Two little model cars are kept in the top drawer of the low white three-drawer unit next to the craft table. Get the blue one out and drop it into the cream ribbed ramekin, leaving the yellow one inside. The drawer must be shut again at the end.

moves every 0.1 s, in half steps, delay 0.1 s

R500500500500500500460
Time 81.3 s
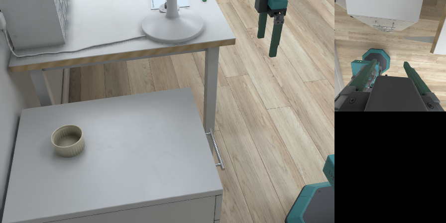C543 R558647468500600500485500599080e614583449

R496506499500506500460
R491518496500514500460
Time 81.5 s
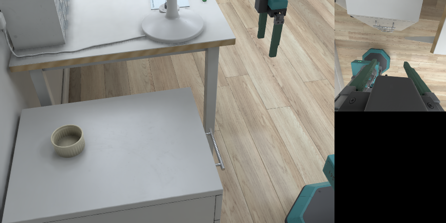C543 R558648468500600500485500599080e614583449

R482536491500528502500
R473556485500542502460
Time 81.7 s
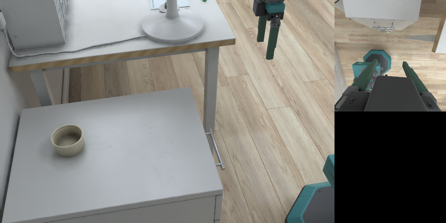C543 R556650467500600500493500600069e613583448

R467572477498552502466
R463578476498558502500
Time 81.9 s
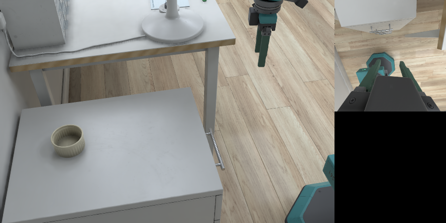C543 R553658465500600500511500599051e611585447

R461580477499562504500
R462580478499562504500
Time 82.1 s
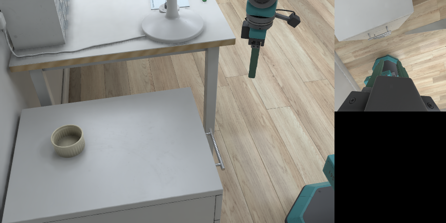C543 R549667463499600500533500594033e607587444

R464580478498560502500
R461580477498560502500
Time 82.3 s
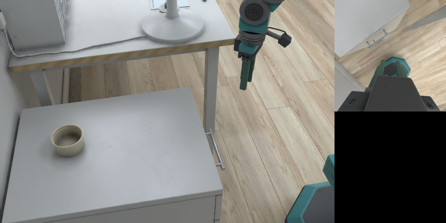C543 R544676460498600500554501584030e602590441

R459578477497562505500
R461578477497562505500
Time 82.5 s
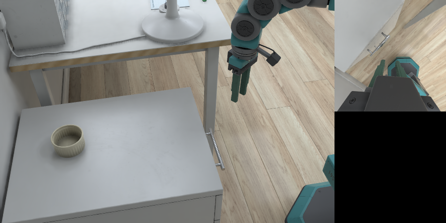C543 R540685458498600500572502569030e596593438

R461578477499560504500
R461580477499558504500
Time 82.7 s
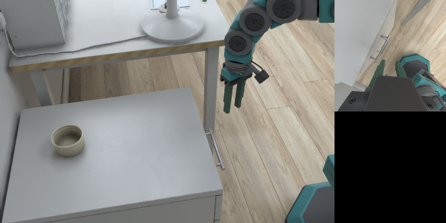C543 R536694455497600499586503551030e591597436

R466584480496552503500
R468586481496540503500
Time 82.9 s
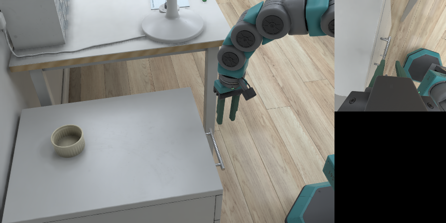C543 R531703452496600500595504531030e585602432

R475584484498524502500
R481580487501510504500
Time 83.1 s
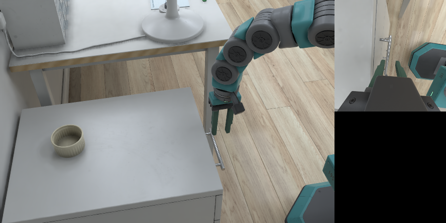C543 R528713451496600499598504518030e579608431

R490572490
R495560495498500502500
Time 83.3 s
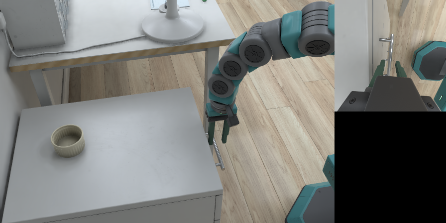C543 R526722449495600500599505515030e574612431

R496542499
R498528500
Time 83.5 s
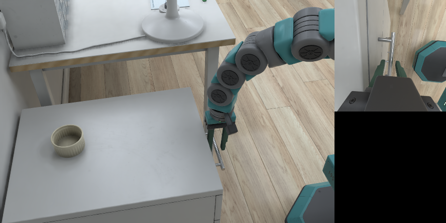C543 R526728449495600499599505515030e571616431

R502514500
R502504500
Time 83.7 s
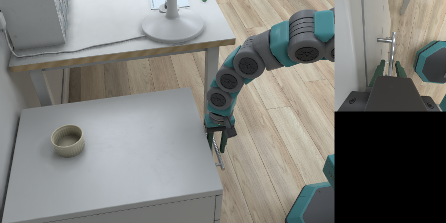C543 R526731449495600499599505515030e569618432

hold
hold
R500498500500500500470
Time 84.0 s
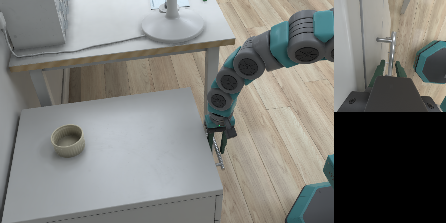C543 R526731449495600499599505515030e569618432

hold
hold
hold
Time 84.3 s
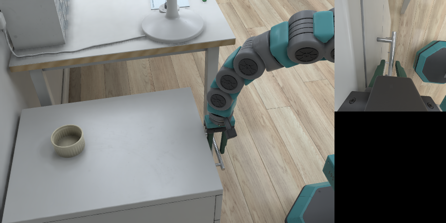C543 R526731449495600499599505515027e569618432

hold
hold
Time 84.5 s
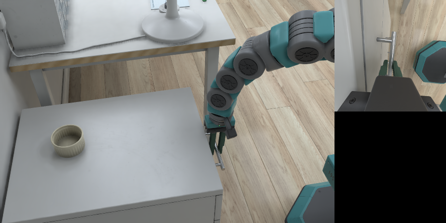C543 R526731449495600499599505515012e569618432

hold
R504500501
R513500504502498500500
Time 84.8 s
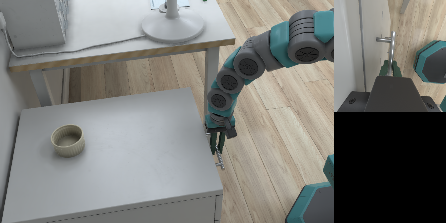C543 R526731449495600499599505515012e569618432

R536500508
R563500511
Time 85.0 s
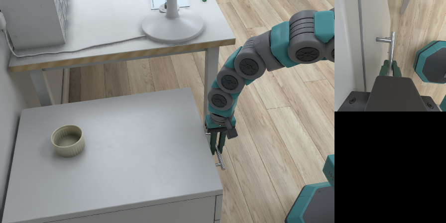C543 R526731449495600499599505515012e570618432

R592500516501496496500
R599500519501496494500
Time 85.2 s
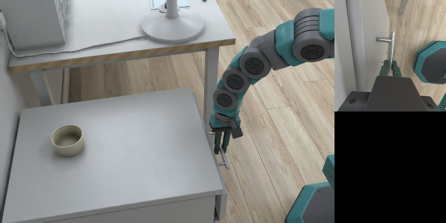C543 R532731450494600499599506515012e574616432

R599500519
R595500519501498496500
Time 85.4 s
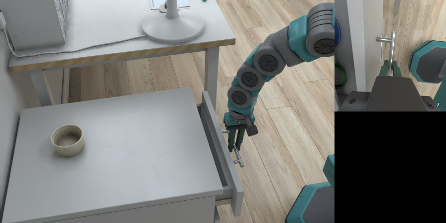C543 R543731451495600499599505516012e581614434

R597500521503498495500
R597500521503498493500
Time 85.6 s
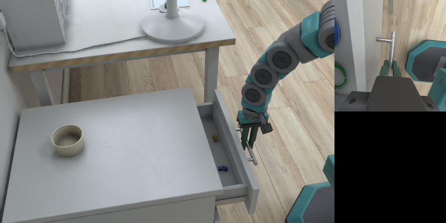C543 R553731453496600499599504516012e588612435

R593498522
R585498521501498496500
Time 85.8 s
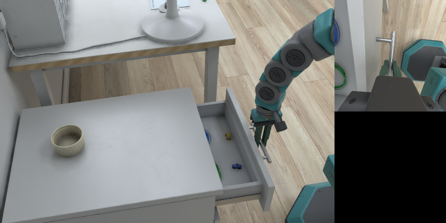C543 R563731455497600500599503516012e595611436

R562498517
R537498514
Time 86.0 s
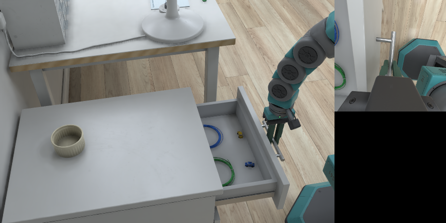C543 R573731456499600499599502516012e601610437

R516498511
hold
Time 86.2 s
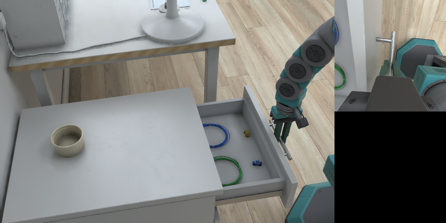C543 R577731457499600499599501516012e604610437

hold
R500500502500500500500
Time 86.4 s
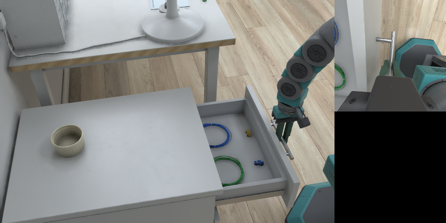C543 R578731457499600499599501516012e605610437

hold
hold
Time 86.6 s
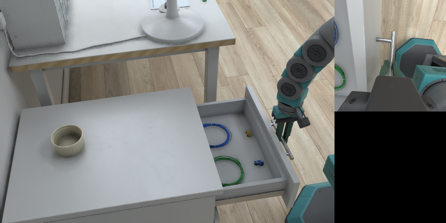C543 R578731457499600499599501515012e605610437

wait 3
R500500500
hold
R500500500500500500518
hold
hold
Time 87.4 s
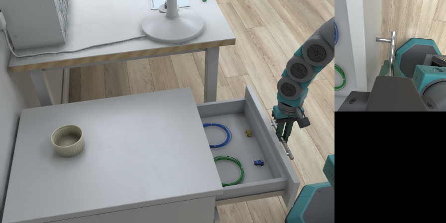C543 R578731457499600499599501515012e605610437

hold
hold
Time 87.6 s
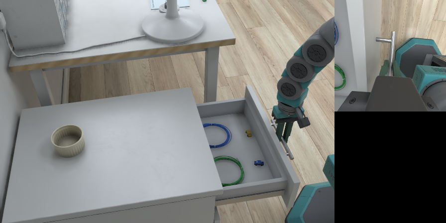C543 R578731457499600499599501515016e605610437

hold
hold
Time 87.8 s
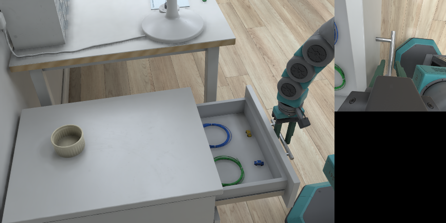C543 R578731457499600499599501515030e605610437

R499488504502498500500
R497474509504496499500
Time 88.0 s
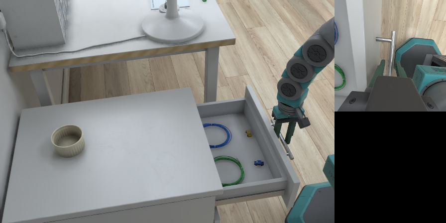C543 R578731457500600499599501516030e605610437

R499450506
R500426502500500498500
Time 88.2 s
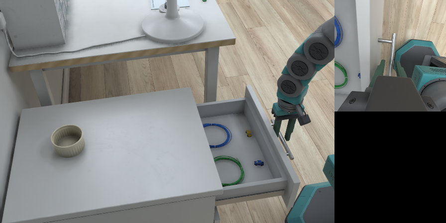C543 R578727458500600501599500517030e606608435

R498414500500498498500
R495412497500494498500
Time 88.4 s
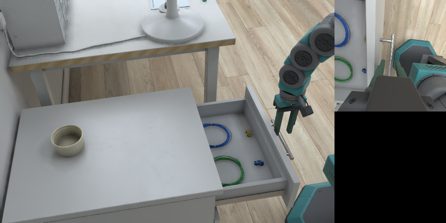C543 R578718458500600501599500517030e610605432

R490428490500480498500
R478450482500464498500
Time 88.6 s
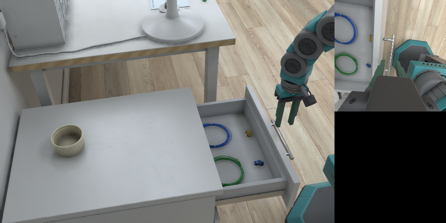C543 R577708457500600501598500521030e614601428

R471476473500448498500
R463494466500436498500
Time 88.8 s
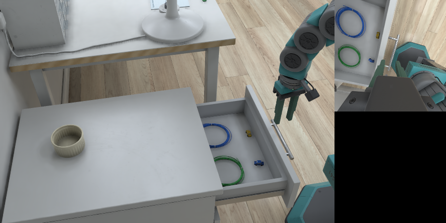C543 R574704455501600502593499537030e616599427

R459500465498430498500
R459504465498430498500
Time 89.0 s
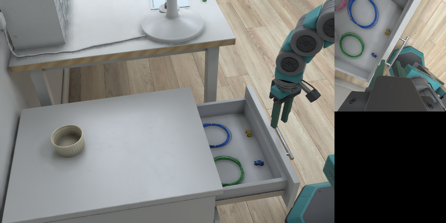C543 R570704451501600502581498559030e615598428

R461514464498432500500
R463524466498434500500
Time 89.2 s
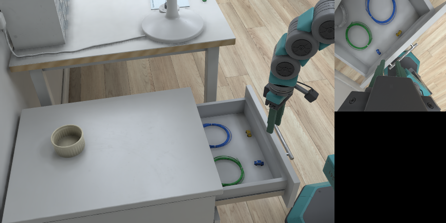C543 R565704447501600502562498579030e612598431

R468538469498438500500
R471552473500446500500
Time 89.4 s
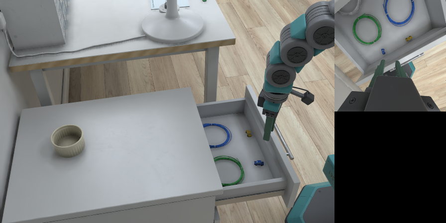C543 R561708443501600501540498591030e608599433

R478548480500460500500
R485534486498474500500
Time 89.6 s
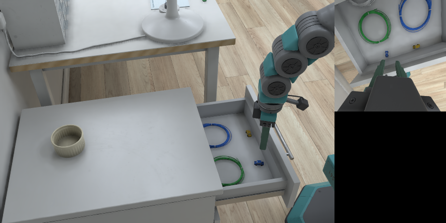C543 R559714440502600502522498598030e603602434

R491516494498486502500
hold
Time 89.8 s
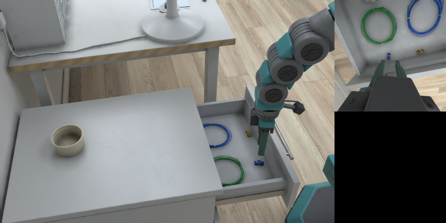C543 R557717439502600501514499599030e600604435

hold
hold
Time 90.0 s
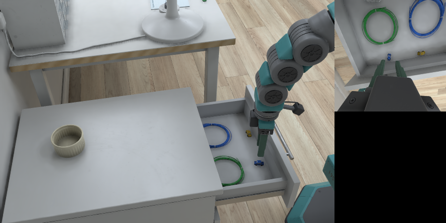C543 R557717438501600501513499599030e599604435

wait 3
R500498502
hold
hold
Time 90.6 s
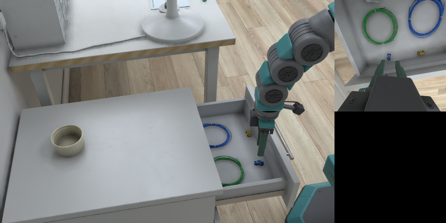C543 R557717439501600501513499599030e599604435

R502510500
R502522498
R502536498
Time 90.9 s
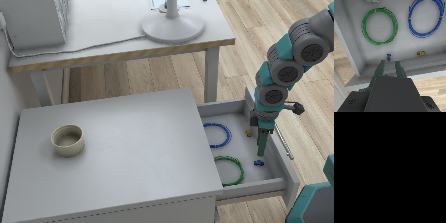C543 R557718439501600501513499599030e599604435

R499548496498498502500
R499552496
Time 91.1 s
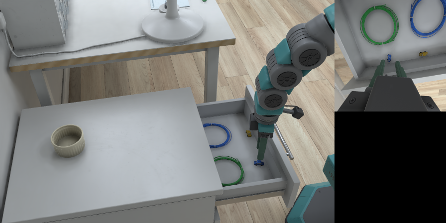C543 R557722438501600501513499599030e597606435

R504544499498500500500
R502528500
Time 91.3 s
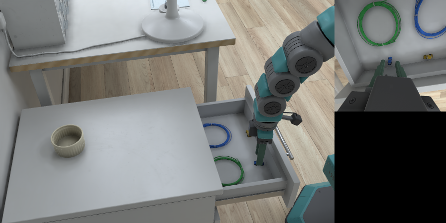C543 R557728438500600500512499599030e594609436

R500514500
R500506500
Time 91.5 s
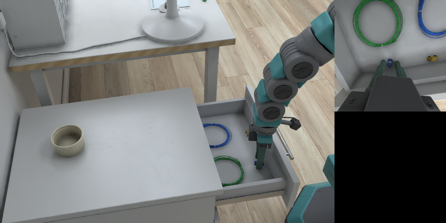C543 R557732438501600500513500599030e592611436

hold
hold
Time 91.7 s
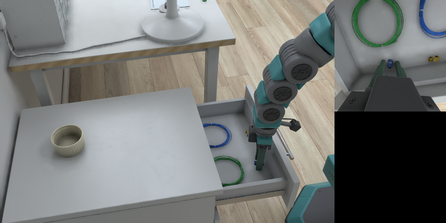C543 R557732438500600500513500599030e591612436

R500500500500500500470
hold
hold
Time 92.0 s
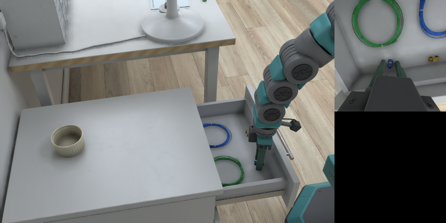C543 R557732438500600500513500599030e591612436

hold
hold
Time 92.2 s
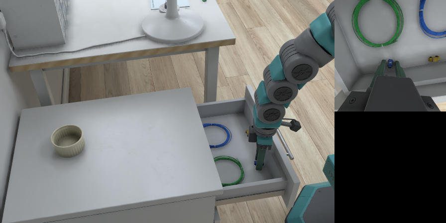C543 R557732437500600500513500599022e591612436

hold
hold
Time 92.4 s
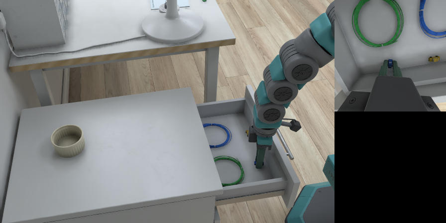C543 R557732437500600500513500599014e591612436

hold
R496492503
R492480501
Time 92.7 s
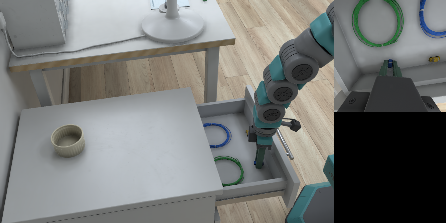C543 R557732437500600500513500599014e591612436

R484458501
R476434500
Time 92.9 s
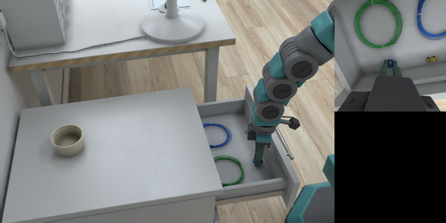C543 R556729438500600500513500599014e592611436

R467418500
R461412499500500500500
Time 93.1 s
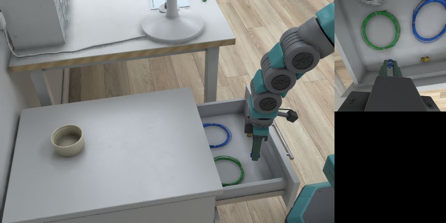C543 R553721438500600500513500599014e594607436

R449416501501500504500
R431426500499500508500
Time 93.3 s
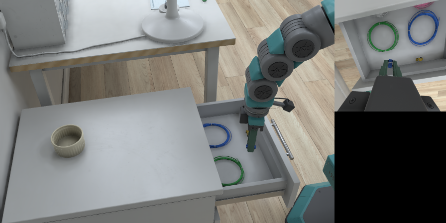C543 R547711437499600500513500599014e595603435

R414436499500498512500
R404442499501498516500
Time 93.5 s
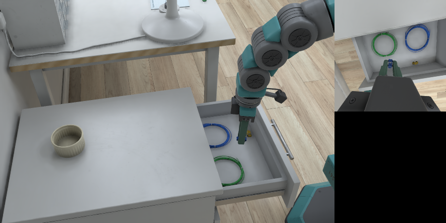C543 R539703437496600500512500599014e594600435

R398446500501498518500
R396450500501498518500
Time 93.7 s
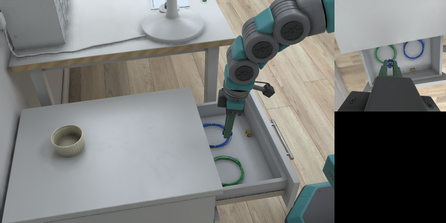C543 R528697437490599501512501599014e591599435

R394458501499498518500
R394466501500496520500
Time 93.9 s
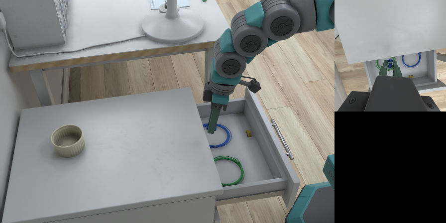C543 R517691437484599501511501599014e586599434

R392482499502496520500
R388492500502498522500
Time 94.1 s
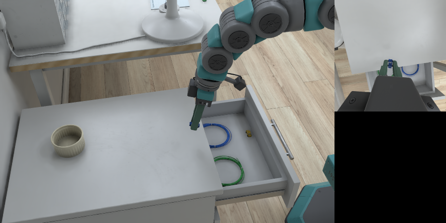C543 R505688437477597501509502600014e580600435

R388500500502498522500
R386500500502498522500
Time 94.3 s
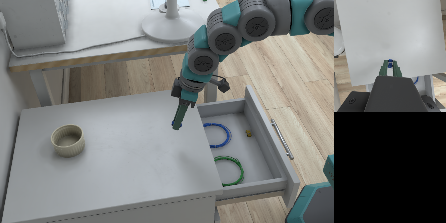C543 R493688437470596501508501600014e574602434

R388500500502498522500
R388500500502498522500
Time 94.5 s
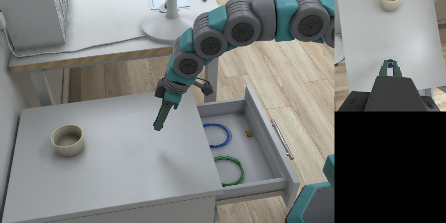C543 R480688437464593502508501600014e567606434

R388500500502498522500
R386502500502496522500
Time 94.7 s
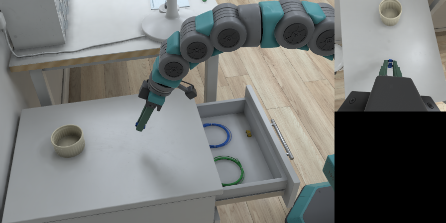C543 R468687437457590502507501600014e560610434

R386500500502496522500
R386500500502498522500
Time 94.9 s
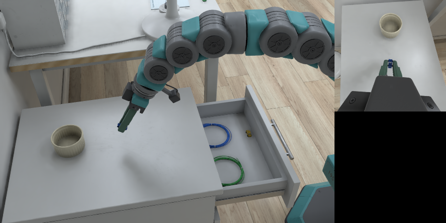C543 R456687437451587502505501600014e552614433

R391500501502498522500
R396500500502498522500
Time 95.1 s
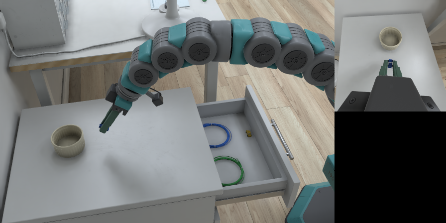C543 R443687436445583502504501600014e545620433

R415500501501500518500
R441500500500500512500
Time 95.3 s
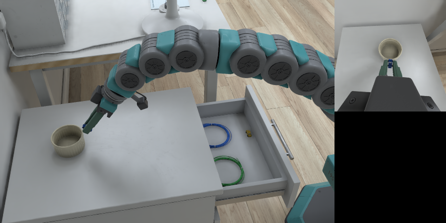C543 R432687436439580502504500600014e538627433

R467500500501498508500
R488498500
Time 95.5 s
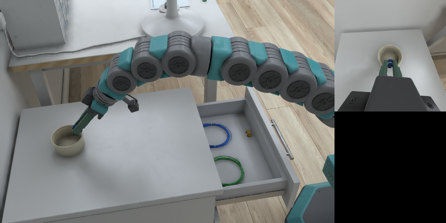C543 R427688436437578502504500600014e533632432

hold
hold
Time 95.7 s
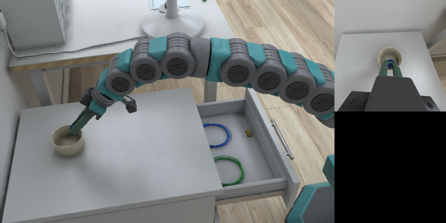C543 R426687436436577502503500600014e533633432

R494502501
R488508502
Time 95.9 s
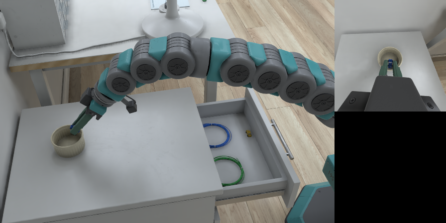C543 R426687436436577502503500600014e533633432

R480520502
R476528500500502500500
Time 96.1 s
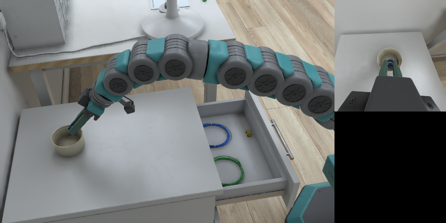C543 R424689437436577502503500600014e531634432

R472530501
R474522501
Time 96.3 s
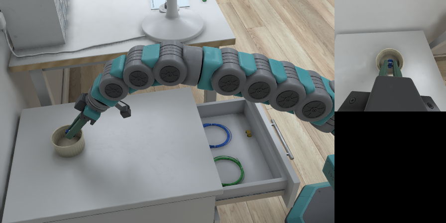C543 R421693436436577503504500600014e528639432

R478524502
R482520501
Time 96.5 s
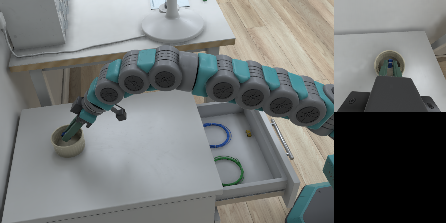C543 R418696437436577503504500600014e525644432

R490512500
R494510501
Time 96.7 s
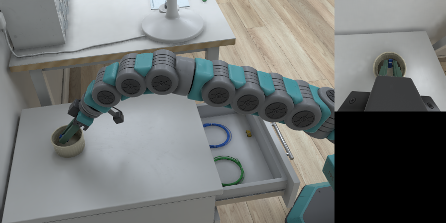C543 R416697437436577503504500600014e523647432

hold
hold
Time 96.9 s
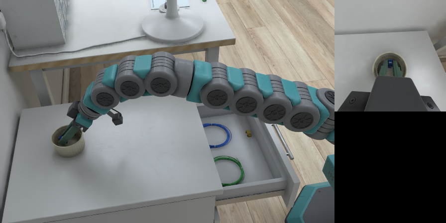C543 R416698437436577503504500600014e522649432

hold
hold
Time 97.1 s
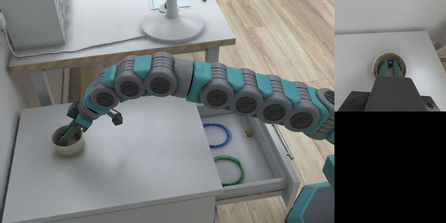C543 R415698437436577503504500600014e522649432

R500498500498500500511
hold
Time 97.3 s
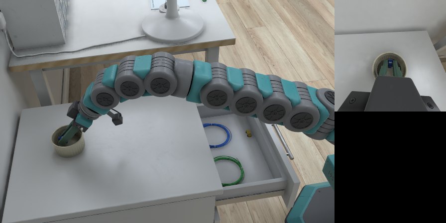C543 R415698437436577503504500600014e522649432

hold
hold
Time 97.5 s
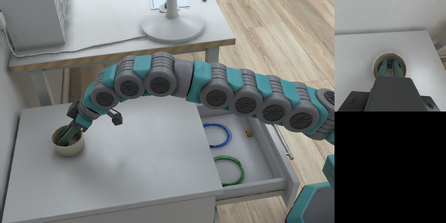C543 R415699437436577502504501600022e521650432

R504496501
R510488500
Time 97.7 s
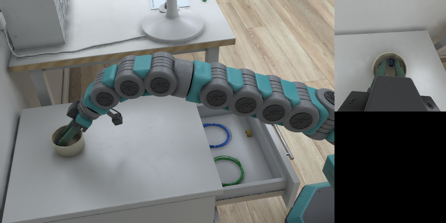C543 R415698437436577502504501600025e522650432

R518478499
R534464498
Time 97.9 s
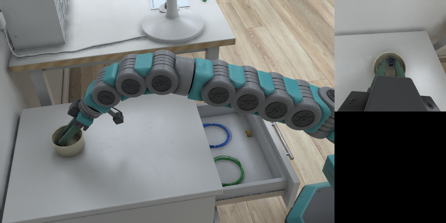C543 R417697437436576502504501600025e523648432

R549448499
R565448502501500496500
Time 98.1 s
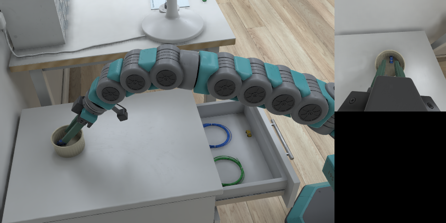C543 R421692436436576502504501600025e526642432

R578464506501498492500
R596486511502496487500
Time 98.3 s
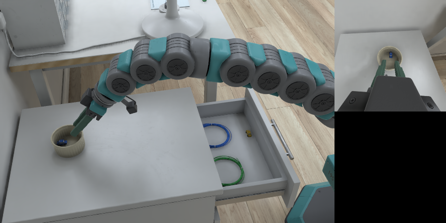C543 R428688437437577502504500600025e533633432

R610504515501496484500
R617512518503496481500
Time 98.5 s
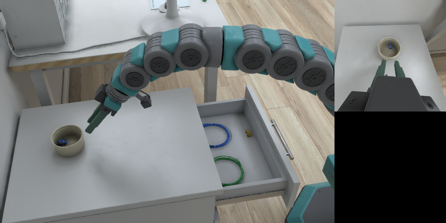C543 R440687438440580502502499600025e540625434

R619516519502496479500
R621518519502496477500
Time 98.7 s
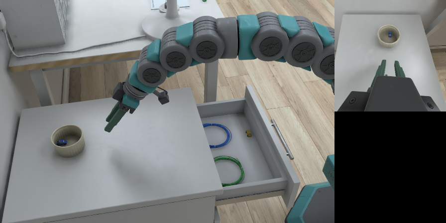C543 R453689440445584502501498600025e549618435

R621516517500496478500
R619516517500496480500
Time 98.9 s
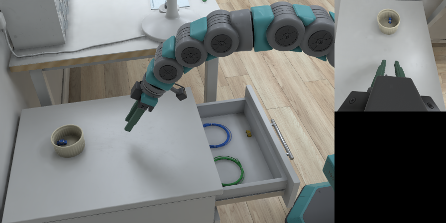C543 R466690442451587502499497600025e557613437

R621518519502496479500
R621516519502496477500
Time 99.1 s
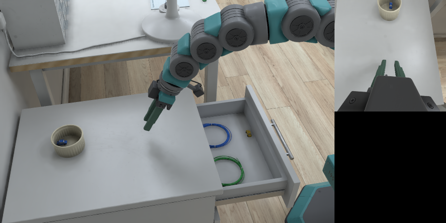C543 R479692443457590501497497600025e565609439

R621514517500496478500
R621514517500496480500
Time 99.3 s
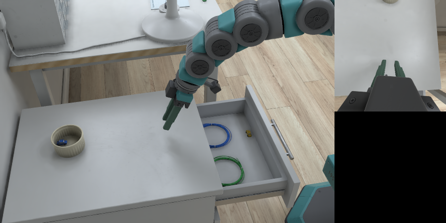C543 R492694445464593501495497600025e572606440

R619516519500494480500
R619514519500494480500
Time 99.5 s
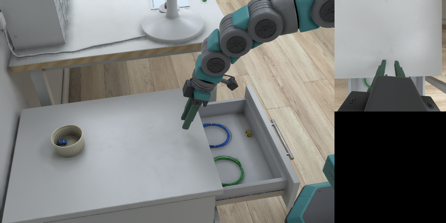C543 R505696447470595501493497600025e580603442

R619516519500496478500
R619514517500496478500
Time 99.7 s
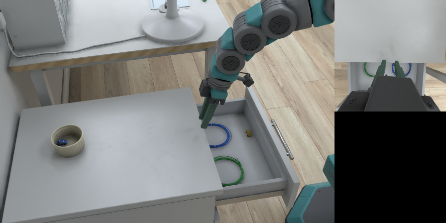C543 R518698449476597501491497600025e587602444

R621514517500496478500
R621514519500496480500
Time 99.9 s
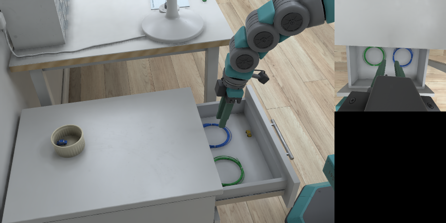C543 R531700451483599500489498599025e594600446

R619512519500494480500
R619516517499496482500
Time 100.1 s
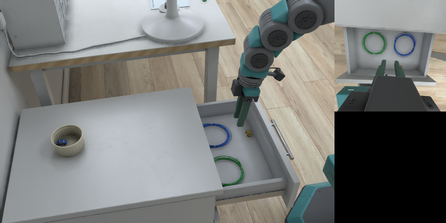C543 R545701452490599500487499599025e602599447

R613516518499496484500
R604526516
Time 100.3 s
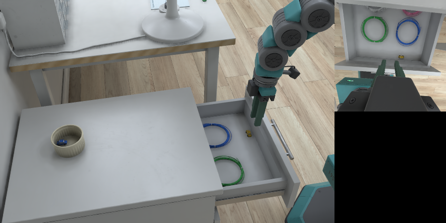C543 R558703454495600500486500599025e609599448

R588534515501500492500
R559546510
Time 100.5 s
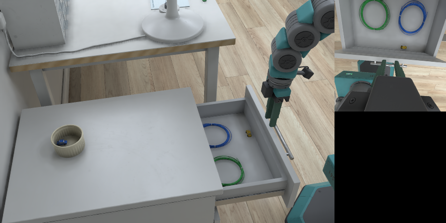C543 R569706456498600500485500599025e617599449

R519552507500500498500
R490542500
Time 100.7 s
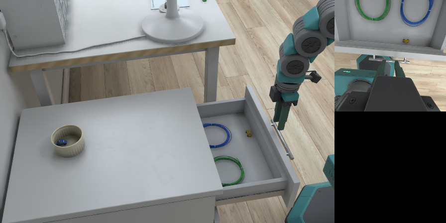C543 R573712457499600500485500599025e620601450

R463524497
R440510493500500502500
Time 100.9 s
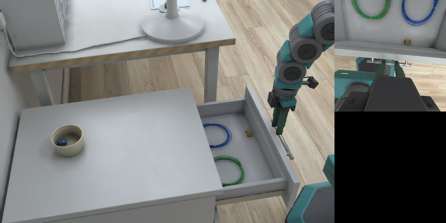C543 R571716456500600500485500599025e616603450

R423504490499500506500
R412502487497500509500
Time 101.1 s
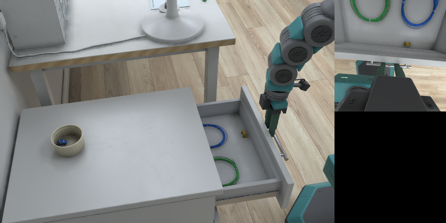C543 R564716455499600500485500599025e610604450

R408500486497500509500
R404498485500500510500
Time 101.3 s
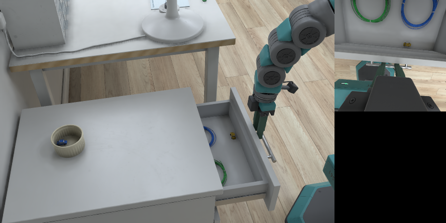C543 R555717454496600499485501599024e603605451

R408500486500500510500
R408498486498500511500
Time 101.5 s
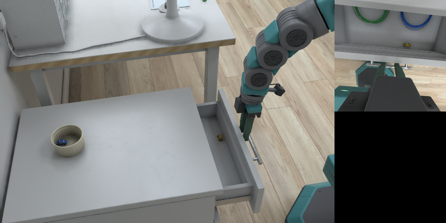C543 R544717452493600499485500599025e596606450

R410498488498500511500
R423498490
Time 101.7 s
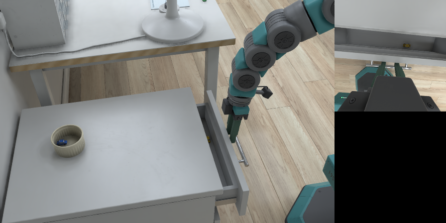C543 R534717451489599498485501599025e590607450

R435498491499500506500
R454500492
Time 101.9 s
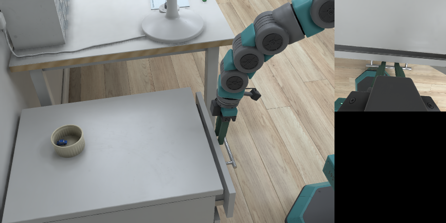C543 R526717450488599498485501599025e583609449

R469498495
R481498497
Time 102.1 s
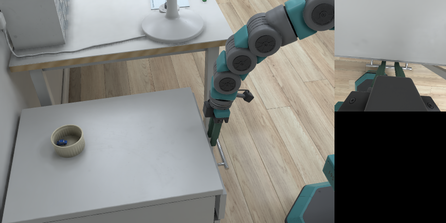C543 R521717449487599497485501599025e580610449

R489498498
hold
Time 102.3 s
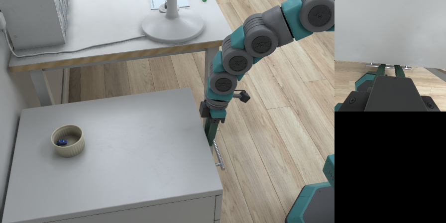C543 R519717448486599497485501599025e578610448

hold
R508494501500500502540
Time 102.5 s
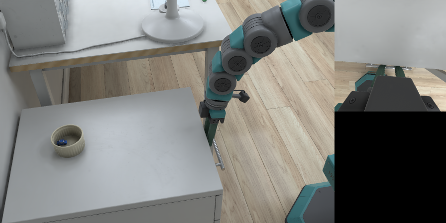C543 R519717448487599497485501599025e577610448

R521486502500500500540
R536468506502500498540
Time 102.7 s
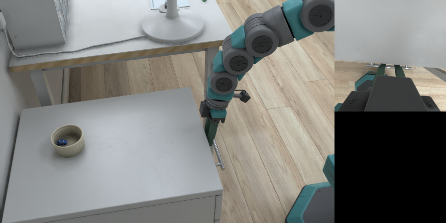C543 R520716448486599498485500599025e578610448

R544450508502500498540
R548434508501500496540
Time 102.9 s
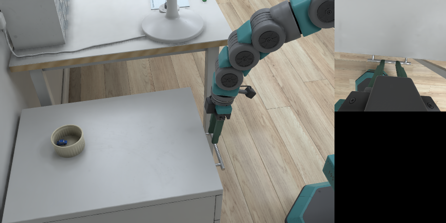C543 R524712449487599498485500599036e582608448

R548422510501500492540
R548420508500500490500
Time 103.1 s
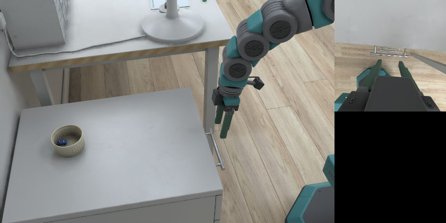C543 R530704450489599499485500599054e588604448

R544428506501500492500
R529446505501500494500
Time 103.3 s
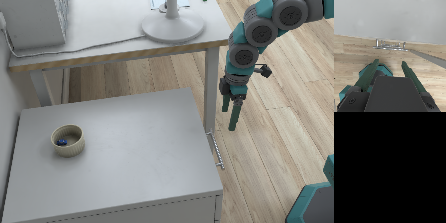C543 R535696451491600499485500599072e594600447

R517464505501500496500
R509484503
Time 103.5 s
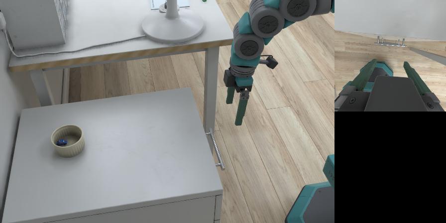C543 R537690451493600499485500599080e598597447

hold
hold
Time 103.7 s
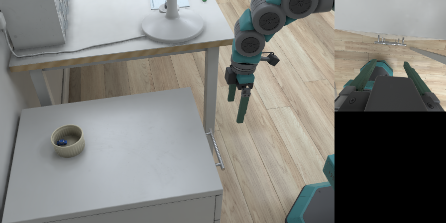C543 R538689451494600499485500599080e599596447

hold
hold
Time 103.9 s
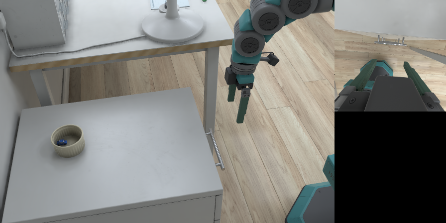C543 R538689451494600499485500599080e598596447

hold
hold
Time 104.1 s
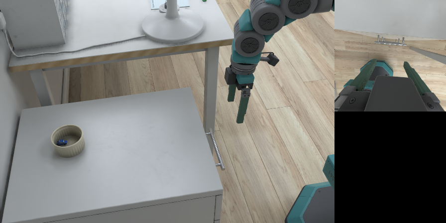C543 R538689451494600499485500599080e598596447

hold
hold
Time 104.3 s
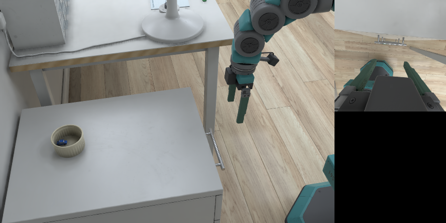C543 R538689451494600499485500599080e598596447

hold
hold
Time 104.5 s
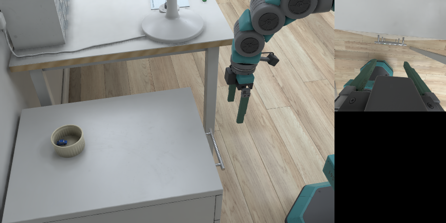C543 R538689451494600499485500599080e598596447

done
